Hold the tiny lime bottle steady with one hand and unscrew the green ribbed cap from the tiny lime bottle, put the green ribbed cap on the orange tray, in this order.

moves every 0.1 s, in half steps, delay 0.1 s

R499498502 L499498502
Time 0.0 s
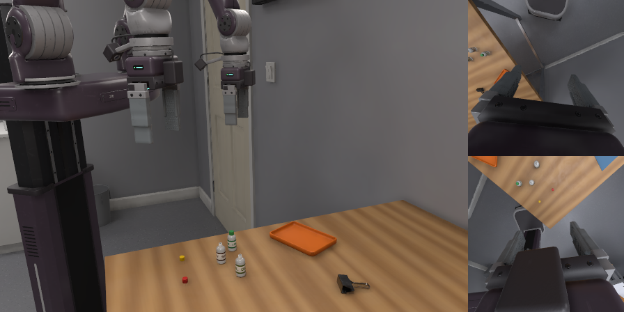C516 R469537412500600499471500404094e432426438 L502547491500600500529500596094e469433517

R502502504500502500500 L498502499500510497500
R505506507500504500493 L498508490500528494495
R509514508500506500500 L499514483498548490500
R515520510500508500495 L498520475498568485497
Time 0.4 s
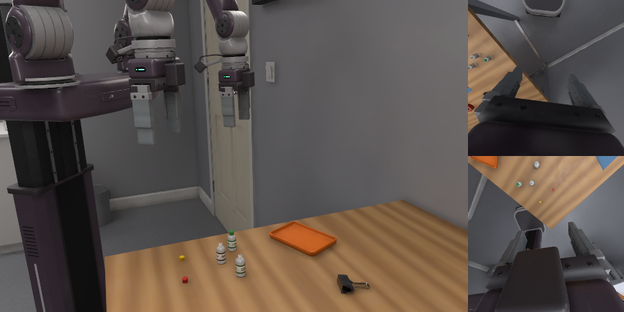C516 R471538412500600500469500405087e433427437 L502548489504600499547499588089e469434515

R518524513500510500500 L498522469497578482500
R519524512498510499495 L499522467496580480496
R518524513498510499500 L499524467497580479500
R518524513500510500495 L496524468496580478496
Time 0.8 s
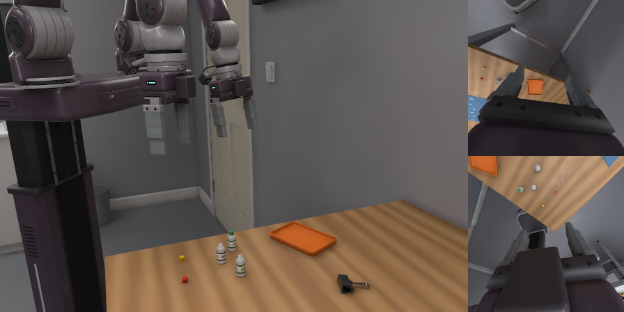C516 R474543414500600499462499407077e437430437 L503553483514599493585492553082e468436512

R518524513501510498500 L498522466496578475500
R518524513501510498494 L498522466497578473497
R518524513498510499500 L496522465498578472500
R516524512498510499495 L496524465497576470495
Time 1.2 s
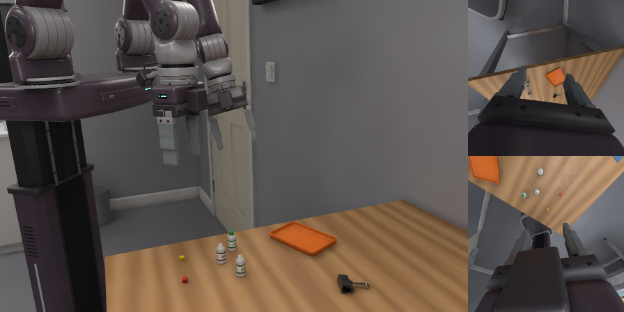C516 R479550417500600500455499411066e444435436 L502560473525594478595472489075e464444511

R518524513500510500500 L496522465496576468500
R518524513500510500493 L496522465496574465496
R518524513498510499500 L498522466495572463500
R516522512500508497500e513510501 L498522466495568463500e476566530
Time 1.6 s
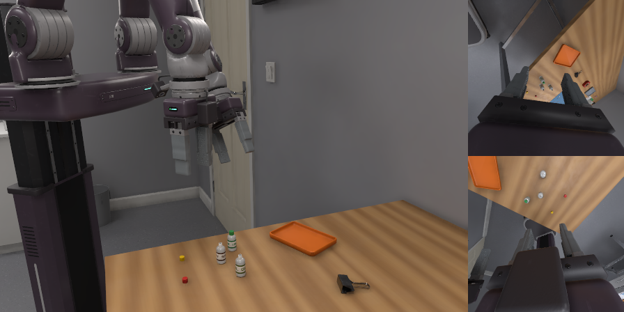C516 R483555419500600499449499414054e448439436 L501565466529588462571453447066e458454516

R518522510501508498494 L495522466496566462495
R518524510500510500500 L495524463496568456500e508540494
R518526510500510500493e516510500 L495524463496568454495e520536483
R516526512500510500500 L499524465494566449500
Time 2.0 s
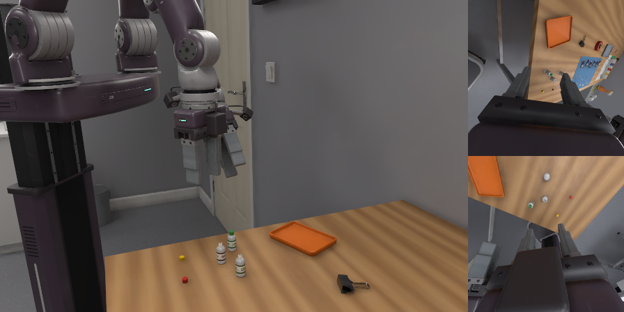C516 R487561421500600500442500418041e454445436 L501571457530576442512437423056e457468518

R516526512500510500492 L496526465492564448494e528546480
R516524512498510499500 L493526465494562447500e543536463
R516526512498510499495e513514501 L493528465494560444493e539548471
R516526512501508498500 L493528465490560441500
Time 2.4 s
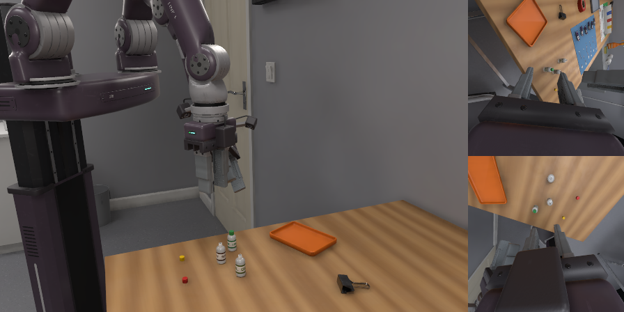C516 R491568424500600499436499423028e459450437 L500577448526562426452442434043e464478512

R516526512501508498500 L493528465489558440497
R516526512500508500500 L492530466489556440500
R515526510500508500500 L492536466487554438500
R515526510500508500500 L493540465486552437500
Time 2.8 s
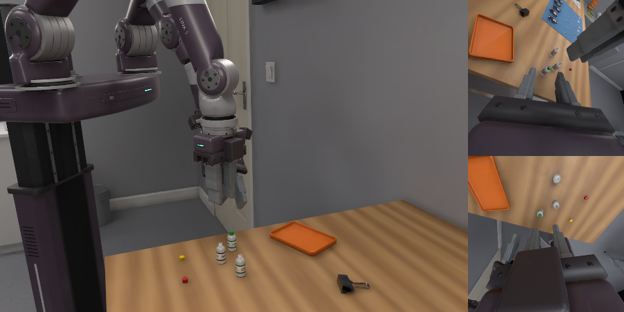C516 R495574426500600500431500427028e463456437 L498584440515546413410471469040e467495511

R513524509500506500500 L495542469485544444500
R508518507 L497538479489530461500
R503508505500502497500 L496526489493518478500
R499502504 L497510497
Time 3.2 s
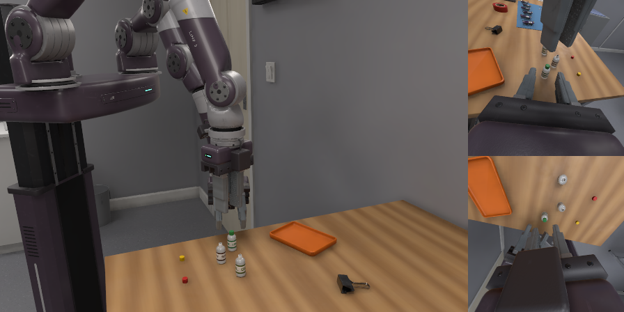C516 R498578427500600500429500429028e465460438 L497592434505536407400499494040e469511511

hold
L500498503
hold
hold
hold
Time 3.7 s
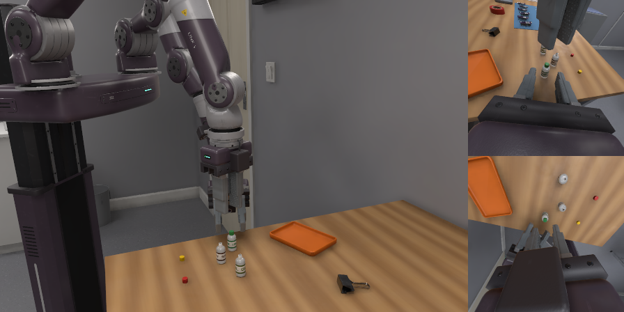C516 R498578427500600500429500430028e465460438 L497593434505535407400500494040e470512511

R497496503
hold
L497496503
hold
hold
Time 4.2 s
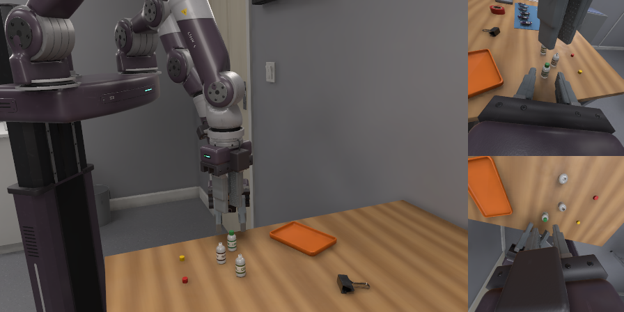C516 R497578427500600500429500430028e465460438 L497592435505535407400500494040e469511511

L499504492498500499500
L499510480
L500514476
R499498502 L500514476
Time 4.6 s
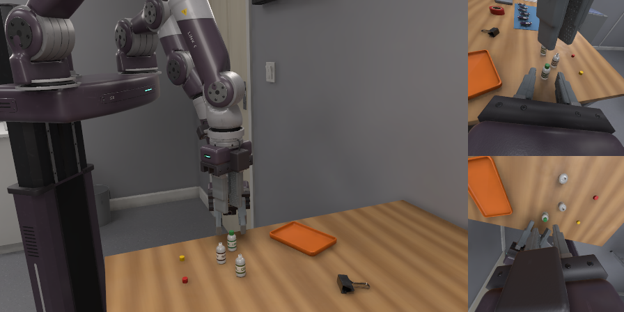C516 R497578427500600500429500430028e465460438 L497594432505535406400500495040e469515509

L499514480
L499512486
L500508494
L499506502
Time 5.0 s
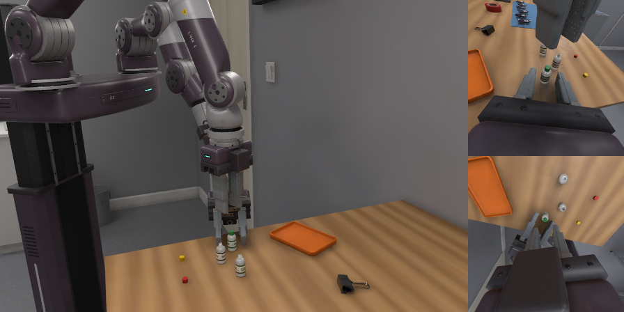C516 R498578427500600500429500430028e465460438 L497597427505535406400500495040e468519508

L499504502
hold
hold
hold
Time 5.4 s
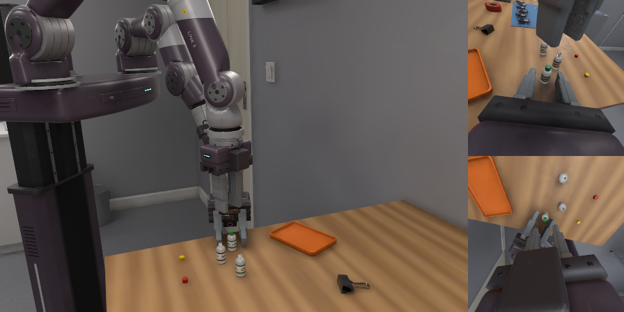C516 R497578427500600500429500430028e465460438 L497598427505534406400500495040e468520508

R500504500500500500488 L500500503501500498492
R500514500 L500498503501500498482
R502522501499500502500
R502530501 L500498503500500500478
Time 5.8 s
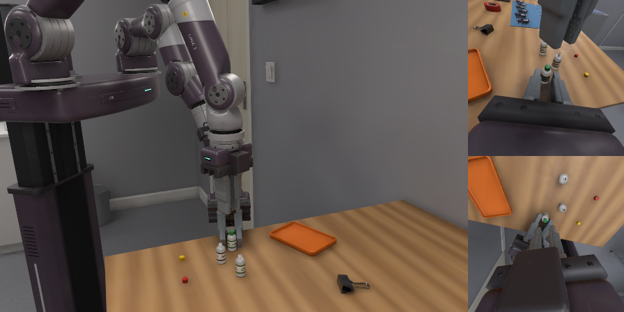C516 R498580427500600500429500430016e466463437 L497598427505535406400500495022e469519508

R502530501
R500528500
R499522502
R499514502
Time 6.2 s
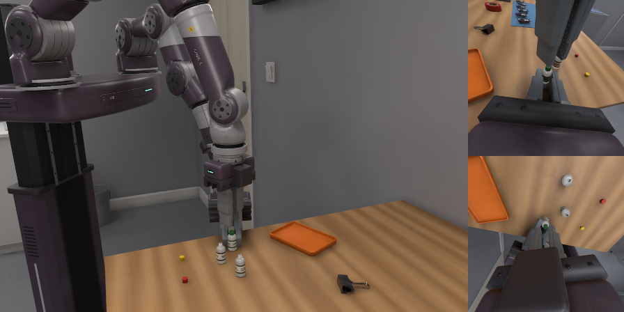C516 R498587427499600500429499430016e468468437 L498598428505535406400500495017e469519508

R499506502
R499500502
hold
hold
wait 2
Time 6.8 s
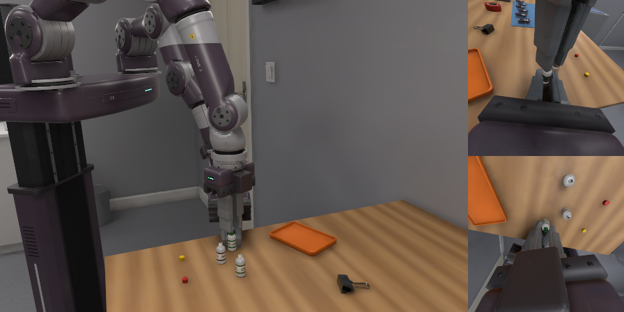C516 R498589427500600500429499430016e468469437 L497598428505535406400500495017e469519508

L497496500
hold
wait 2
R497506503
R496512502501498498500
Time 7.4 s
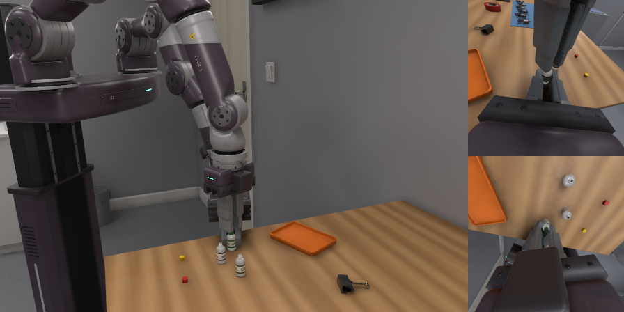C516 R498589427500600500429499430016e468469437 L497598427505535406400500495017e468519508

R497510500
R499506502500500500500
hold
hold
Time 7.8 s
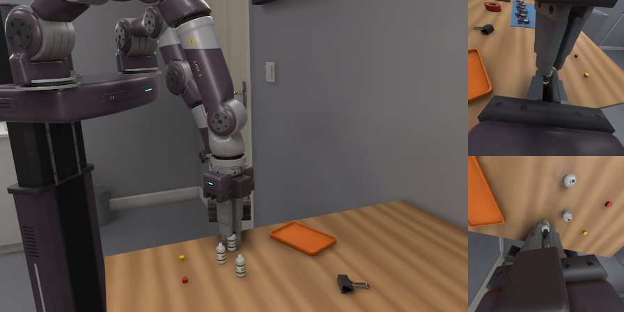C516 R498591427500600500430500429016e469471436 L497598427505535406400500495017e468519508

hold
R499498502500500500484
hold
hold
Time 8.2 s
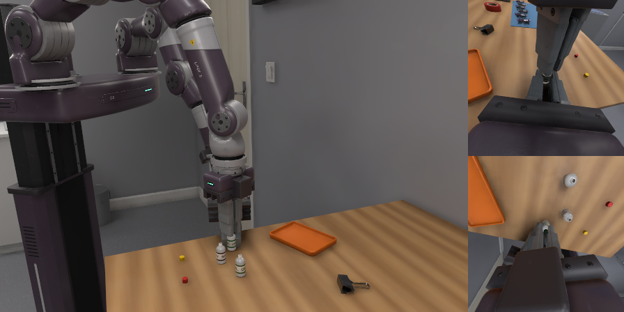C516 R498591427500600500430500429009e469471436 L497598427505535406400500495017e468519508

hold
R499498502500476500500
R499498502500432500500
R499498502501400498500
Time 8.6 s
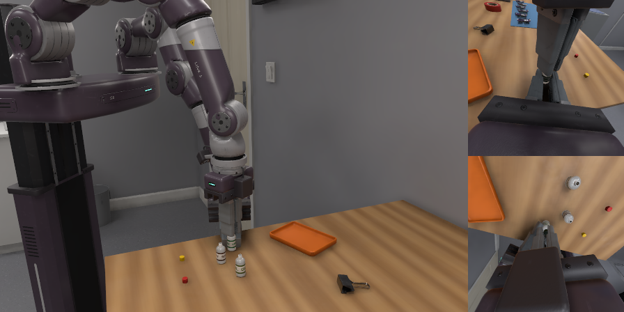C516 R498591427500600500448500415009e469471436 L497598427505535406400500495017e468519508

R499496502501392498500
R499496502498390499500
R497498503498390499500
R497498503500390500500
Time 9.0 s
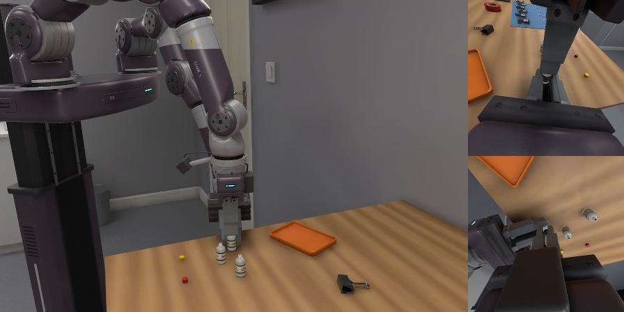C516 R498591427500600500527500404009e469471436 L497598427505535406400500495017e468519508

R499498502500390500500
R499498502500392500500
R499498502500392500500
R499498502501390498500
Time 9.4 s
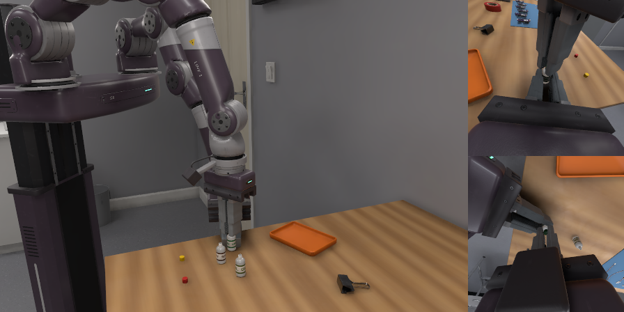C516 R498591427500600500589500455009e469471436 L497598427505535406400500495017e468519508

R499498502501390498500
R497498503500390500500
R497498503500390500500
R499498502501390498500
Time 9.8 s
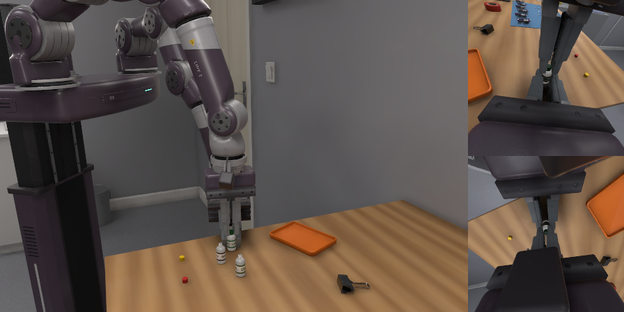C516 R498591427500600500593500536009e469471436 L497598427505535406400500495017e468519508

R499498502501392498500
R499498502500410500500
R497498503500444500500
R497498503500474500510
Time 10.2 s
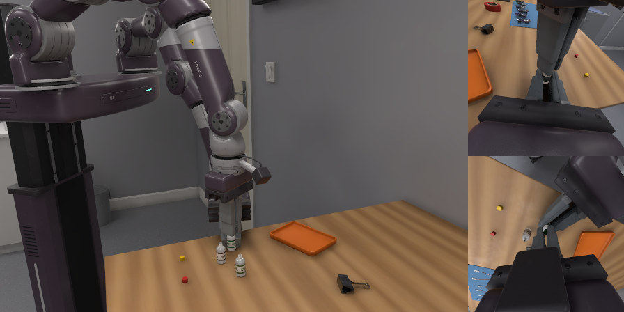C516 R498591427500600500553500584009e469471436 L497598427505535406400500495017e468519508

R499498502500492500507
R499498502
hold
R499498502500524500500
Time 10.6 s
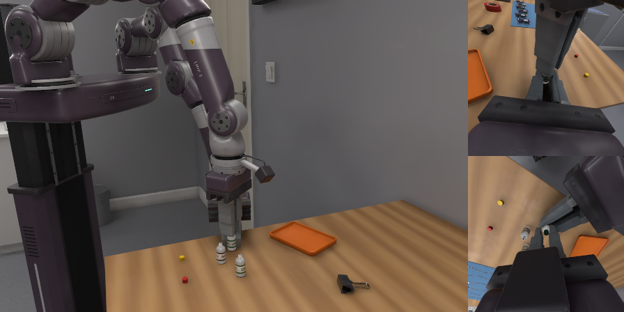C516 R498591427500600500550500586016e469471436 L497598427505535406400500495017e468519508

R499498502500570500500
R499498502498600499500
R499498502497610500500
R499496502499610502500
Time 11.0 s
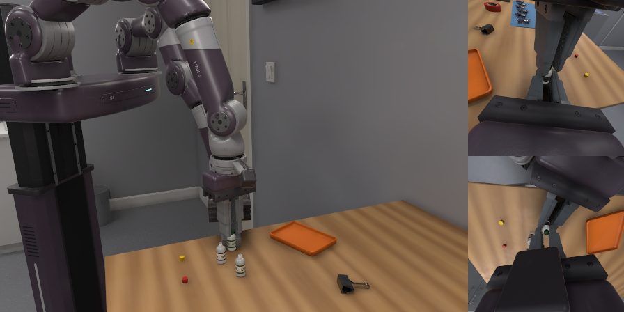C516 R498591427500600500588500548016e468471436 L497598427505535406400500495017e468519508

R499496502500610500500
R499498502500612500500
R497500503499612502500
R499498502499610502500
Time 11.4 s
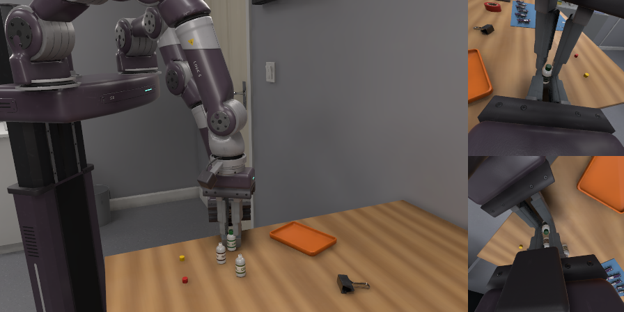C516 R498591427500600500594500466016e468471436 L497598427505535406400500495017e468519508

R499498502500610500500
R499498502500610500500
R497498503499610502500
R497498503499612502500
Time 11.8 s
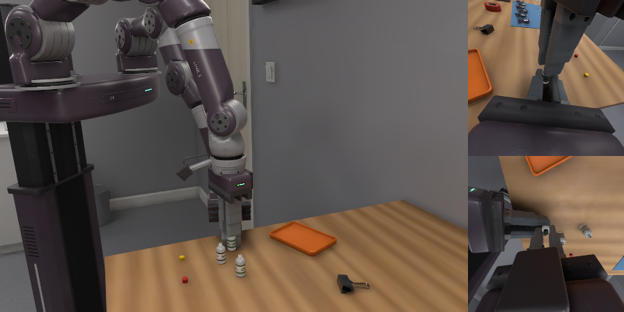C516 R498591427500600500539500408016e468471436 L497598427505535406400500495017e468519508

R499498502500612500500
R499498502500610500500
R499498502499610502500
R500498503499586502500
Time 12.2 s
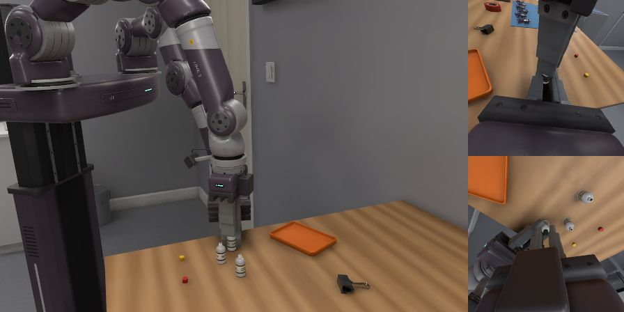C516 R498591427500600500448500415016e469471436 L497598427505535406400500495017e468519508

R500498503500542500500
hold
hold
R497496503498498499484
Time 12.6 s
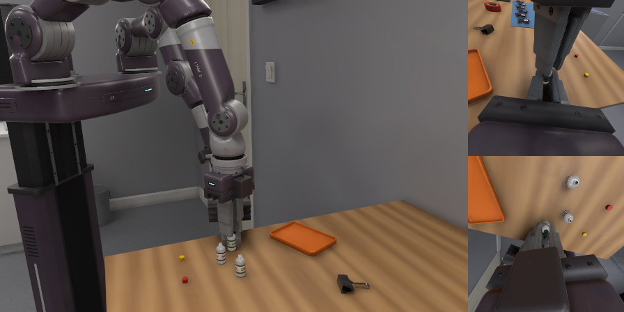C516 R498591427500600500433500426016e469471436 L497598427505535406400500495017e468519508

hold
R499498502500500500500
hold
hold
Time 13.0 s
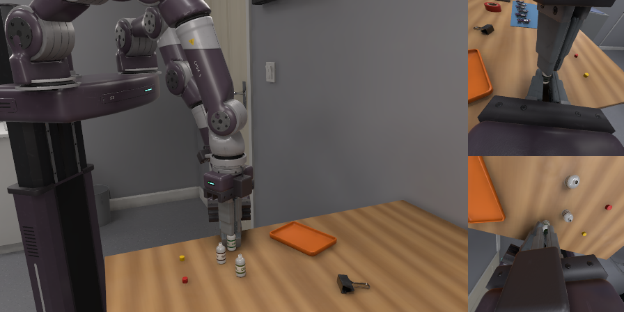C516 R498591427500600500433500426009e469471436 L497598427505535406400500495017e468519508

hold
R499498502500454500500
R499498502500408500500
R499498502500390500500
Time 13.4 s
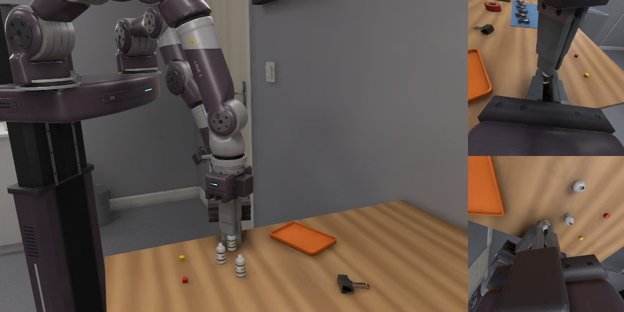C516 R498591427500600500462500408009e469471436 L497598427505535406400500495017e468519508

R499498502501390498500
R499498502501390498500
R499498502498388499500
R497498503498388499500
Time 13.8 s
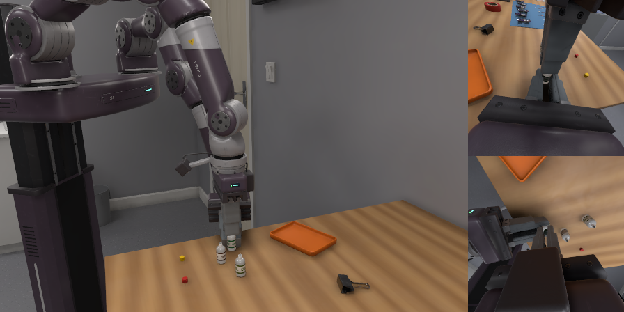C516 R498591427500600500533500406009e468471436 L497598427505535406400500495017e468519508

R497498503500390500500
R499498502500390500500
R499498502501390498500
R499498502501390498500
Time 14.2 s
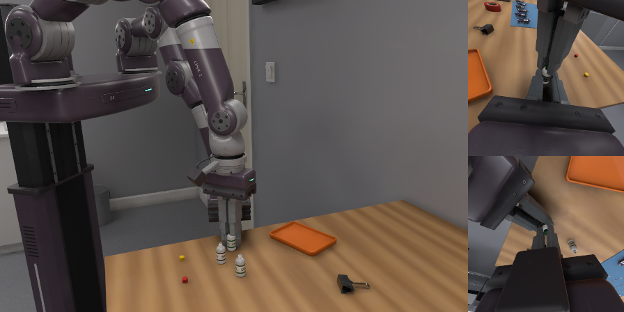C516 R498591427500600500592500462009e468471436 L497598427505535406400500495017e468519508

R499498502500388500500
R497498503500388500500
R497498503500390500500
R497498503500390500500
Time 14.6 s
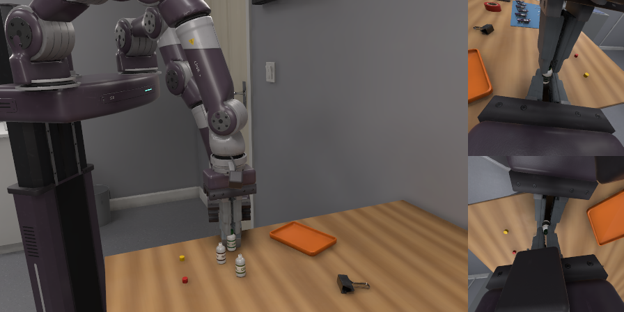C516 R498591427500600500585500552009e468471436 L497598427505535406400500495017e468519508

R499498502501396498510
R499498502501436498507
R499498502500486500500
R499498502500544500500
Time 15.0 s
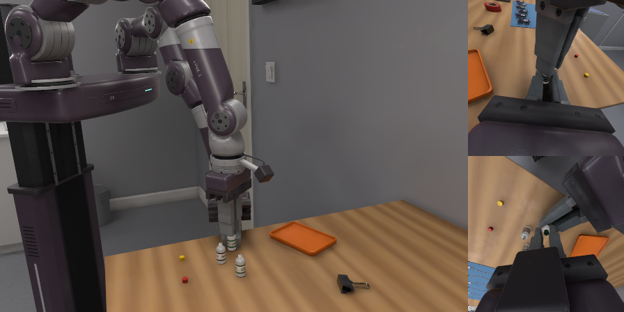C516 R498591427500600500552500585016e468471436 L497598427505535406400500495017e469519508

R499498502500588500500
R499498502499608502500
R499498502499610502500
R499498502499610502500
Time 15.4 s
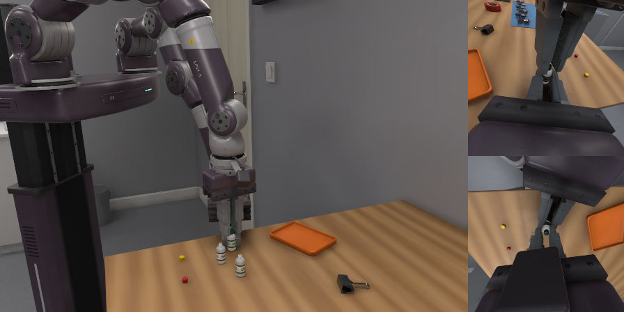C516 R498591427500600500592500538016e468471436 L497598427505535406400500495017e468519508

R497498503499612502500
R497498503498612499500
R499498502498610499500
R499496502499610502500
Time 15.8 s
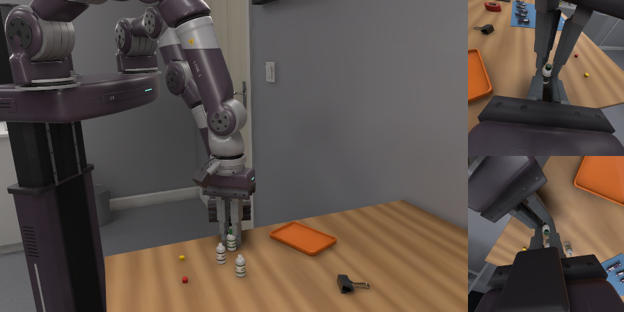C516 R498591427500600500585500448016e468471436 L497598427505535406400500495017e468519508

R499496502499610502500
R500498503500610500500
R499498502500612500500
R499498502500612500500
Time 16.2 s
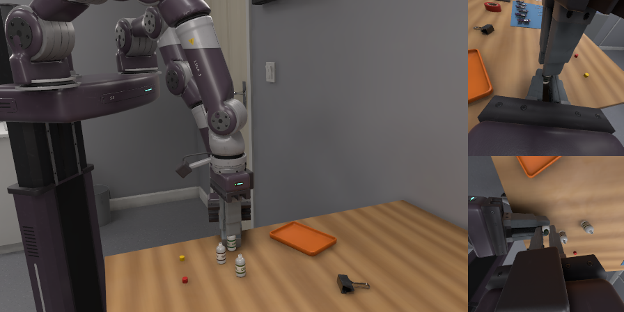C516 R498591427500600500529500404016e468471436 L497598427505535406400500495017e468519508

R499498502500610500500
R499498502499610502500
R499498502499604502500
R497498503500570500500
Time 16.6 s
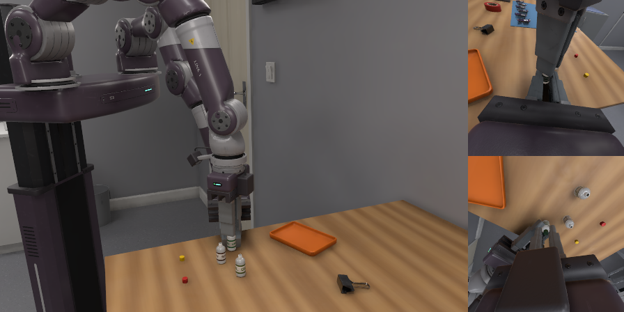C516 R498591427500600500441500419016e468471436 L497598427505535406400500495017e468519508

R497498503500534500500
hold
hold
hold
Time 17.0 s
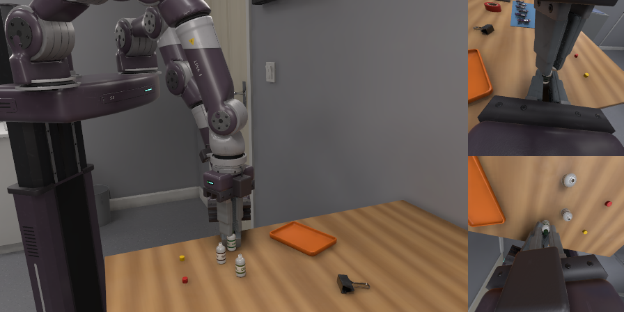C516 R498591427500600500429500429016e468471436 L497598427505535406400500495017e468519508

R499498502500500500484
hold
hold
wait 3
R499498502500454500500
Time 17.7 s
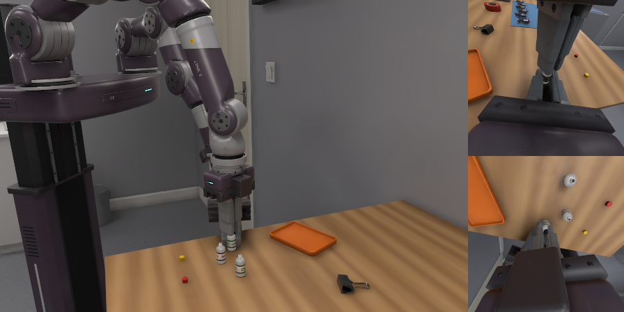C516 R498591427500600500429500429009e468471436 L497598427505535406400500495017e468519508

R499498502501408498500
R499498502501392498500
R499498502498390499500
R497498503498390499500
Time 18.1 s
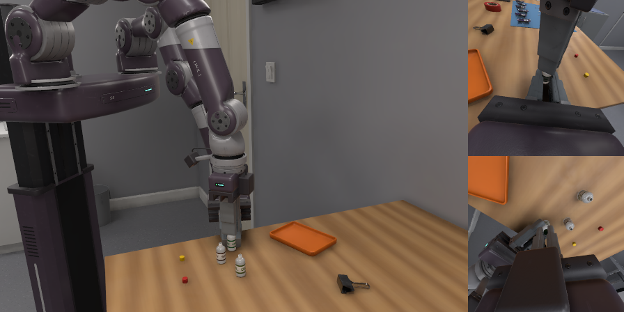C516 R498591427500600500486500401009e468471436 L497598427505535406400500495017e468519508

R497498503500390500500
R499498502502392501500
R499498502500392500500
R499498502501390498500
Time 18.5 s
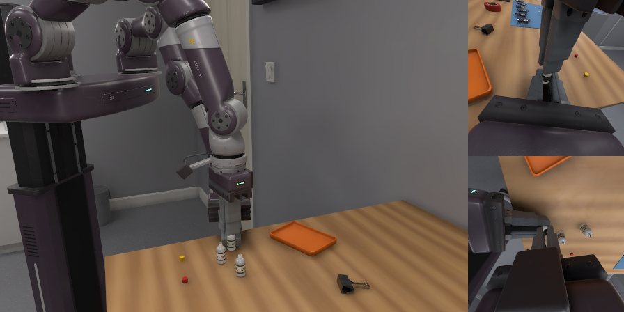C516 R498591427500600500563500423009e468471436 L497598427505535406400500495017e468519508

R497498503501390498500
R497498503500390500500
R497498503500390500500
R499498502500390500500
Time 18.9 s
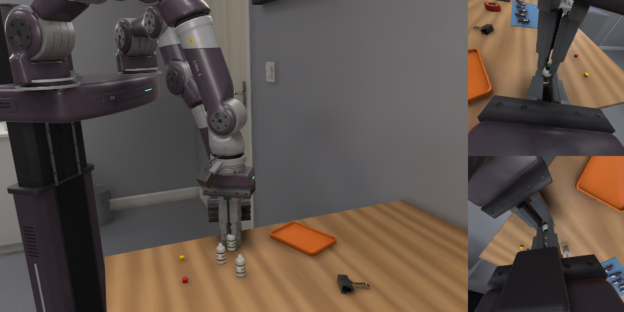C516 R498591427500600500600500495009e468471436 L497598427505535406400500495017e468519508

R499498502500390500500
R499498502501390498500
R497498503501398498500
R496498502500428500500
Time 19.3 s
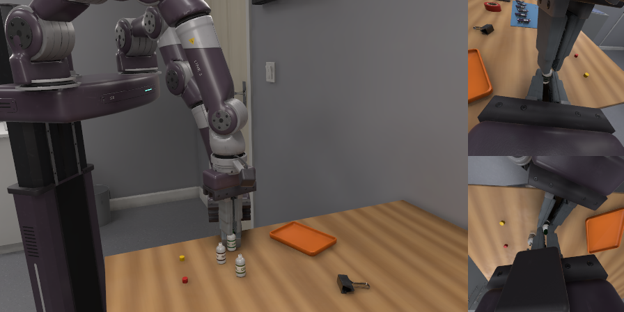C516 R498590427500600500572500570009e468471436 L497598427505535406400500495017e468519508

R497498503500460500510
R499498502500484500507
hold
R499498502
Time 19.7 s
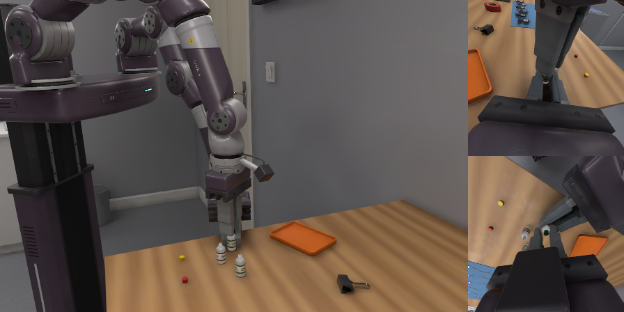C516 R498590427500600500550500586016e468471436 L497598427505535406400500495017e469519508

R499498502500508500500
R499498502500546500500
R499498502499588502500
R499498502499606502500
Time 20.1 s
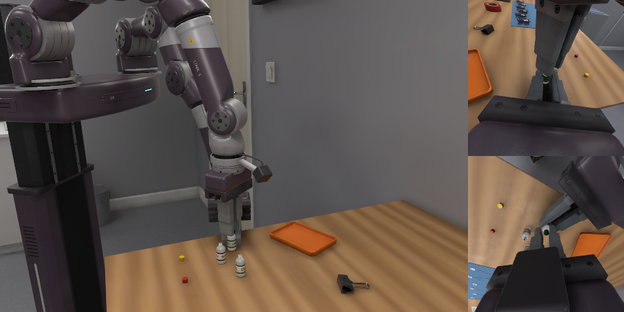C516 R498591427500600500569500572016e468471436 L497598427505535406400500495017e468519508

R499498502500610500500
R499498502498612499500
R497498503499612502500
R497498503499610502500
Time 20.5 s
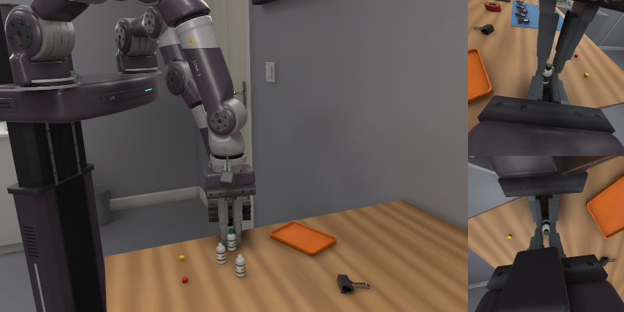C516 R498591427500600500600500497016e468471436 L497598427505535406400500495017e468519508

R499498502499610502500
R499498502500610500500
R499498502500612500500
R499498502499612502500
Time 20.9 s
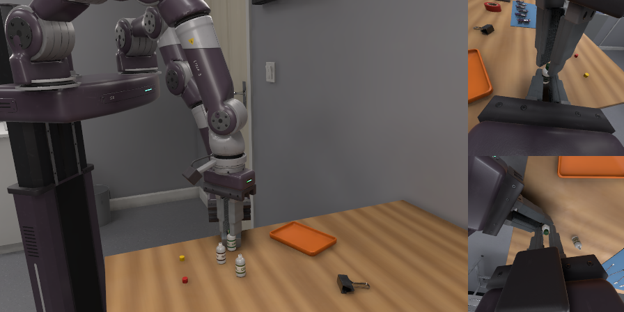C516 R498591427500600500565500424016e468471436 L497598427505535406400500495017e468519508

R500498503499610502500
R500498503500610500500
R497498503500610500500
R496498502499610502500
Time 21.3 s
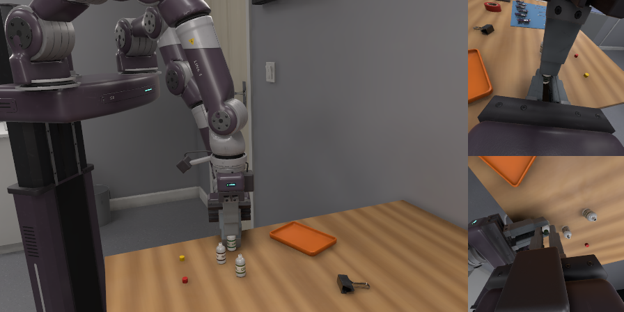C516 R498591427500600500487500401016e468471436 L497598427505535406400500495017e468519508

R499498502499604502500
R500498503500564500500
R499498502498522499500
hold
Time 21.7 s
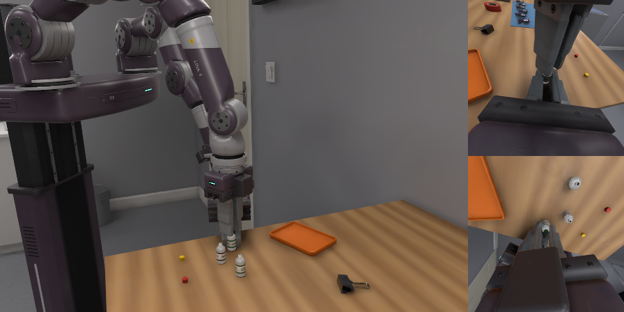C516 R498591427500600500433500425016e468471436 L497598427505535406400500495017e468519508

R499498502500500500484
hold
hold
hold
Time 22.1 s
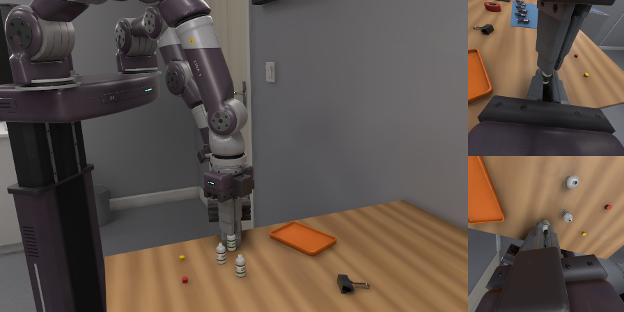C516 R498591427500600500433500426009e468471436 L497598427505535406400500495017e468519508

R497498503500492500500
R497496503500454500500
R499496502500412500500
R499498502501392498500
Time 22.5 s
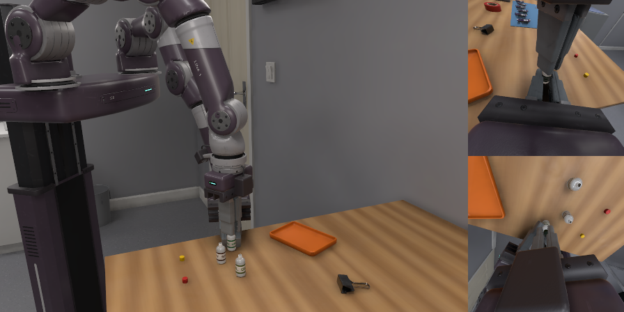C516 R498590427500600500453500412009e468471436 L497598427505535406400500495017e468519508

R499498502501390498500
R499498502500390500500
R497498503500390500500
R497498503500388500500
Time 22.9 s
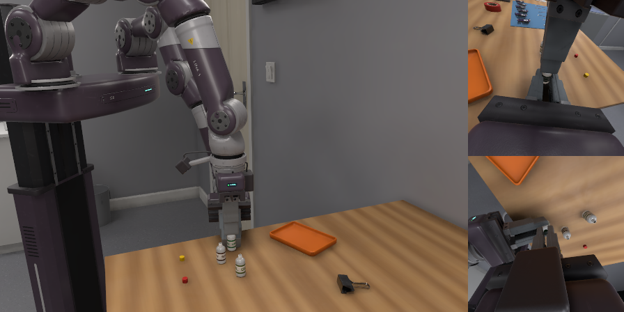C516 R498591427500600500523500403009e468471436 L497598427505535406400500495017e468519508

R499496502500388500500
R499496502500390500500
R499498502501390498500
R497498503501390498500
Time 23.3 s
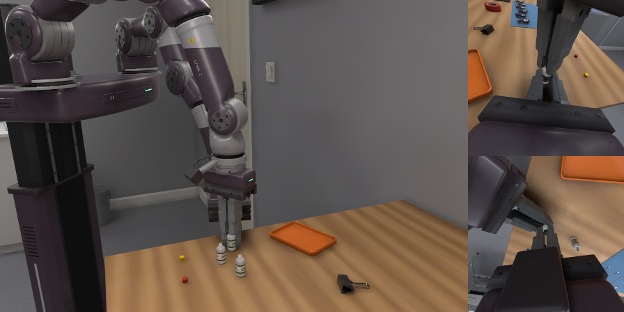C516 R498590427500600500592500462009e468471436 L497598427505535406400500495017e468519508

R497498503500390500500
R497498503500388500500
R499498502501388498500
R497498500501390498500
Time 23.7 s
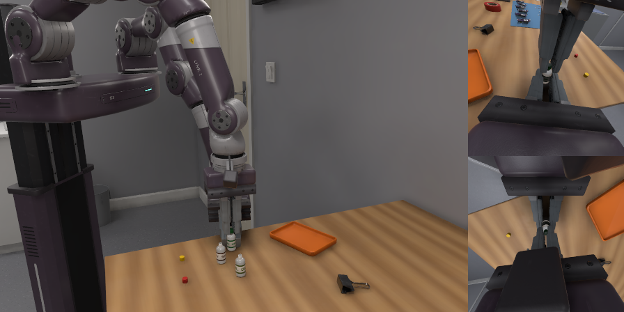C516 R498590427500600500590500543009e468471436 L497598427505535406400500495017e468519508

R497496500500398500500 L499498502
R499490502500436500500
R499486502
R499488502500496500500
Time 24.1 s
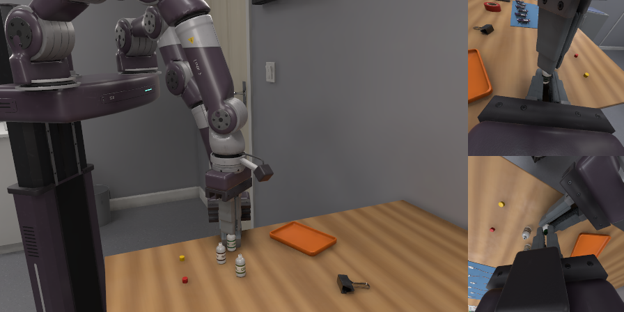C516 R498590427500600500552500586009e468470437 L497598427505535406400500495017e468519508

hold
hold
hold
R509486505 L499498502500500500510
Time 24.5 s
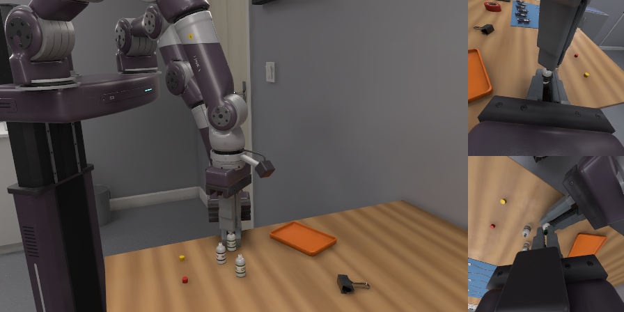C516 R498588427499600500550500587009e468469437 L497598427505535406400500495017e468519508

R522474509 L499498502500500500523
R548472512
R571480517
R582492522
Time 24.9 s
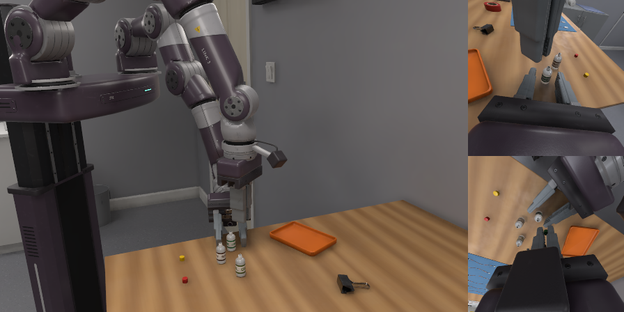C516 R508584429499600500550500587009e470469439 L497598427505535406400500495040e468519508

R585504521 L499496504
R585516521500500497500 L497492516
R581526520 L498488530
R572540518 L496478547
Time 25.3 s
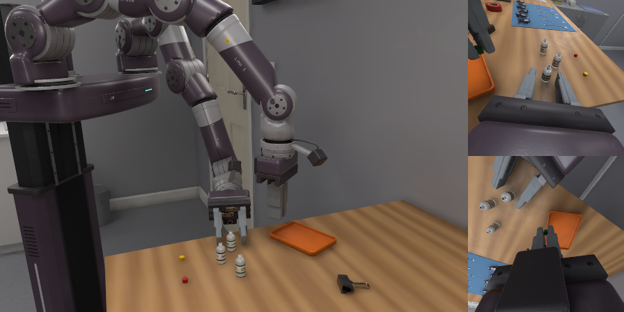C516 R526587433499600500550501587009e476483443 L497597431505535406400500495040e469517509

R559552515 L495466557
R535546509 L494458559
R512532505 L495454554
R502514501 L496456541
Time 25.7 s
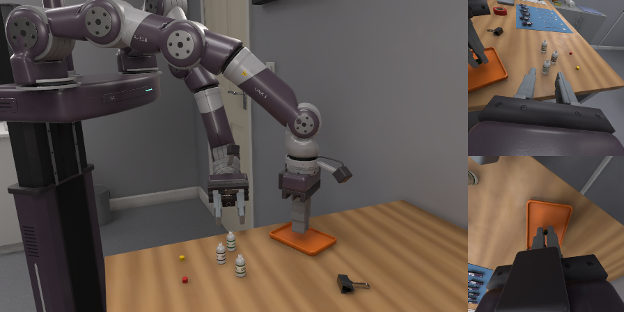C516 R535596435499600500550500587009e478500445 L497588443506535406400500494040e470506516

L495466527
L497482513
L499494504
L500498500500500500500
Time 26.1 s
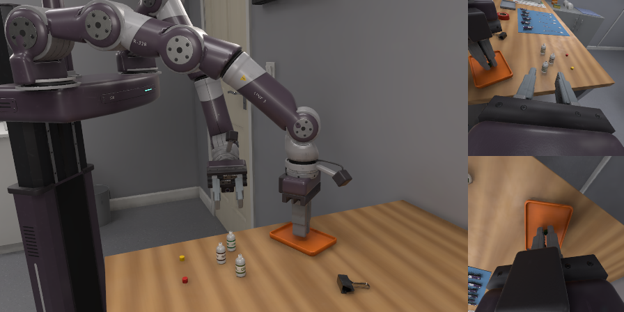C516 R535597435500600500550500587009e478501445 L496584446505535406400500494040e470501518

hold
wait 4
L499498502
hold
hold
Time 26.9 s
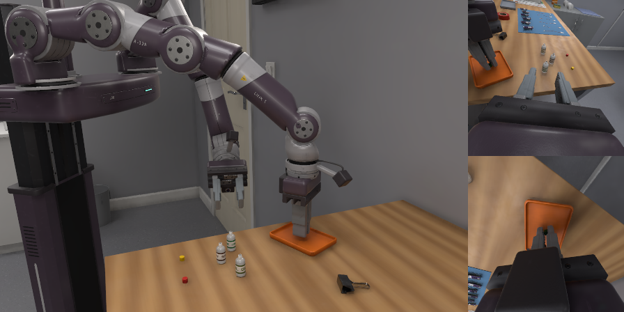C516 R535597435500600500550500587009e478501445 L496584446505535406400500494040e470501518

R496502502
R496508502
R499508502
R499504502500500500511
hold
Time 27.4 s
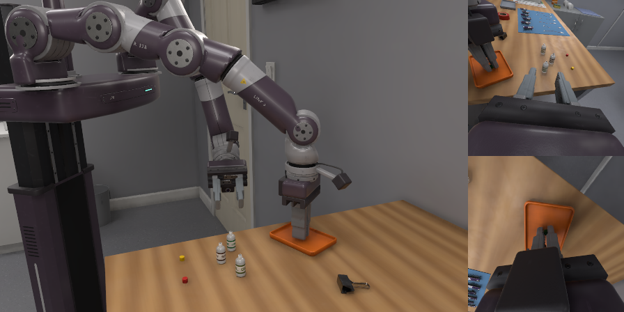C516 R535599435500600500550500587009e478503445 L496584446505535406400500494040e470501518

hold
hold
hold
hold
R497478500
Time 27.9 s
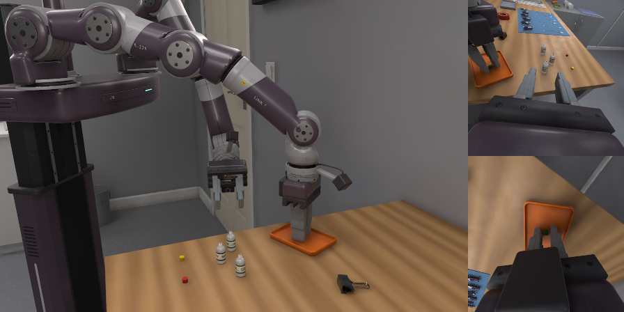C516 R535599435500600500550500587020e478503445 L496584446505535406400500494040e470501518

R497456500500500500525
R499428502
R496414502
R499414502
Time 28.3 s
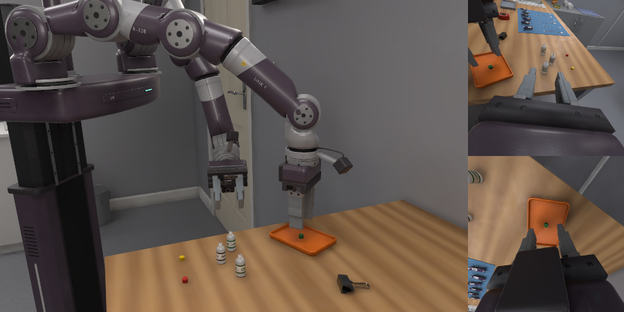C516 R535586435500600500550500587045e478489445 L496584446505535406400500494040e470501518

R497430500
R497460500
R497486500
R499496502
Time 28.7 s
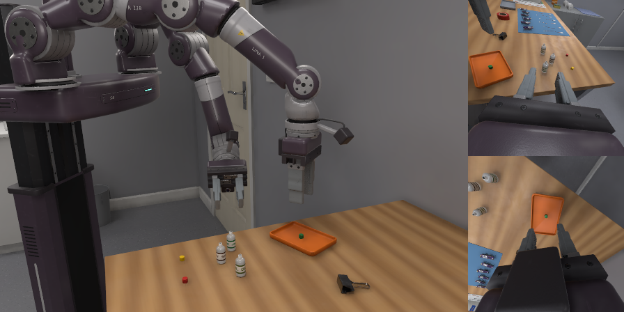C516 R535576435500600500550500587045e477481445 L496584446505535406400500494040e470501518

hold
hold
hold
hold
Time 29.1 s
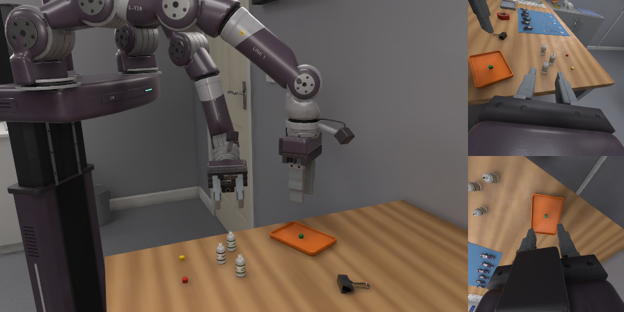C516 R535576435500600500550500587045e477481445 L496584446505535406400500494040e470501518

hold
hold
hold
hold
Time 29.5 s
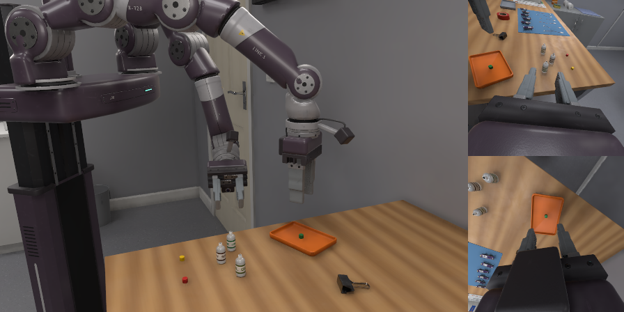C516 R535576435500600500550500587045e477481445 L496584446505535406400500494040e470501518

done
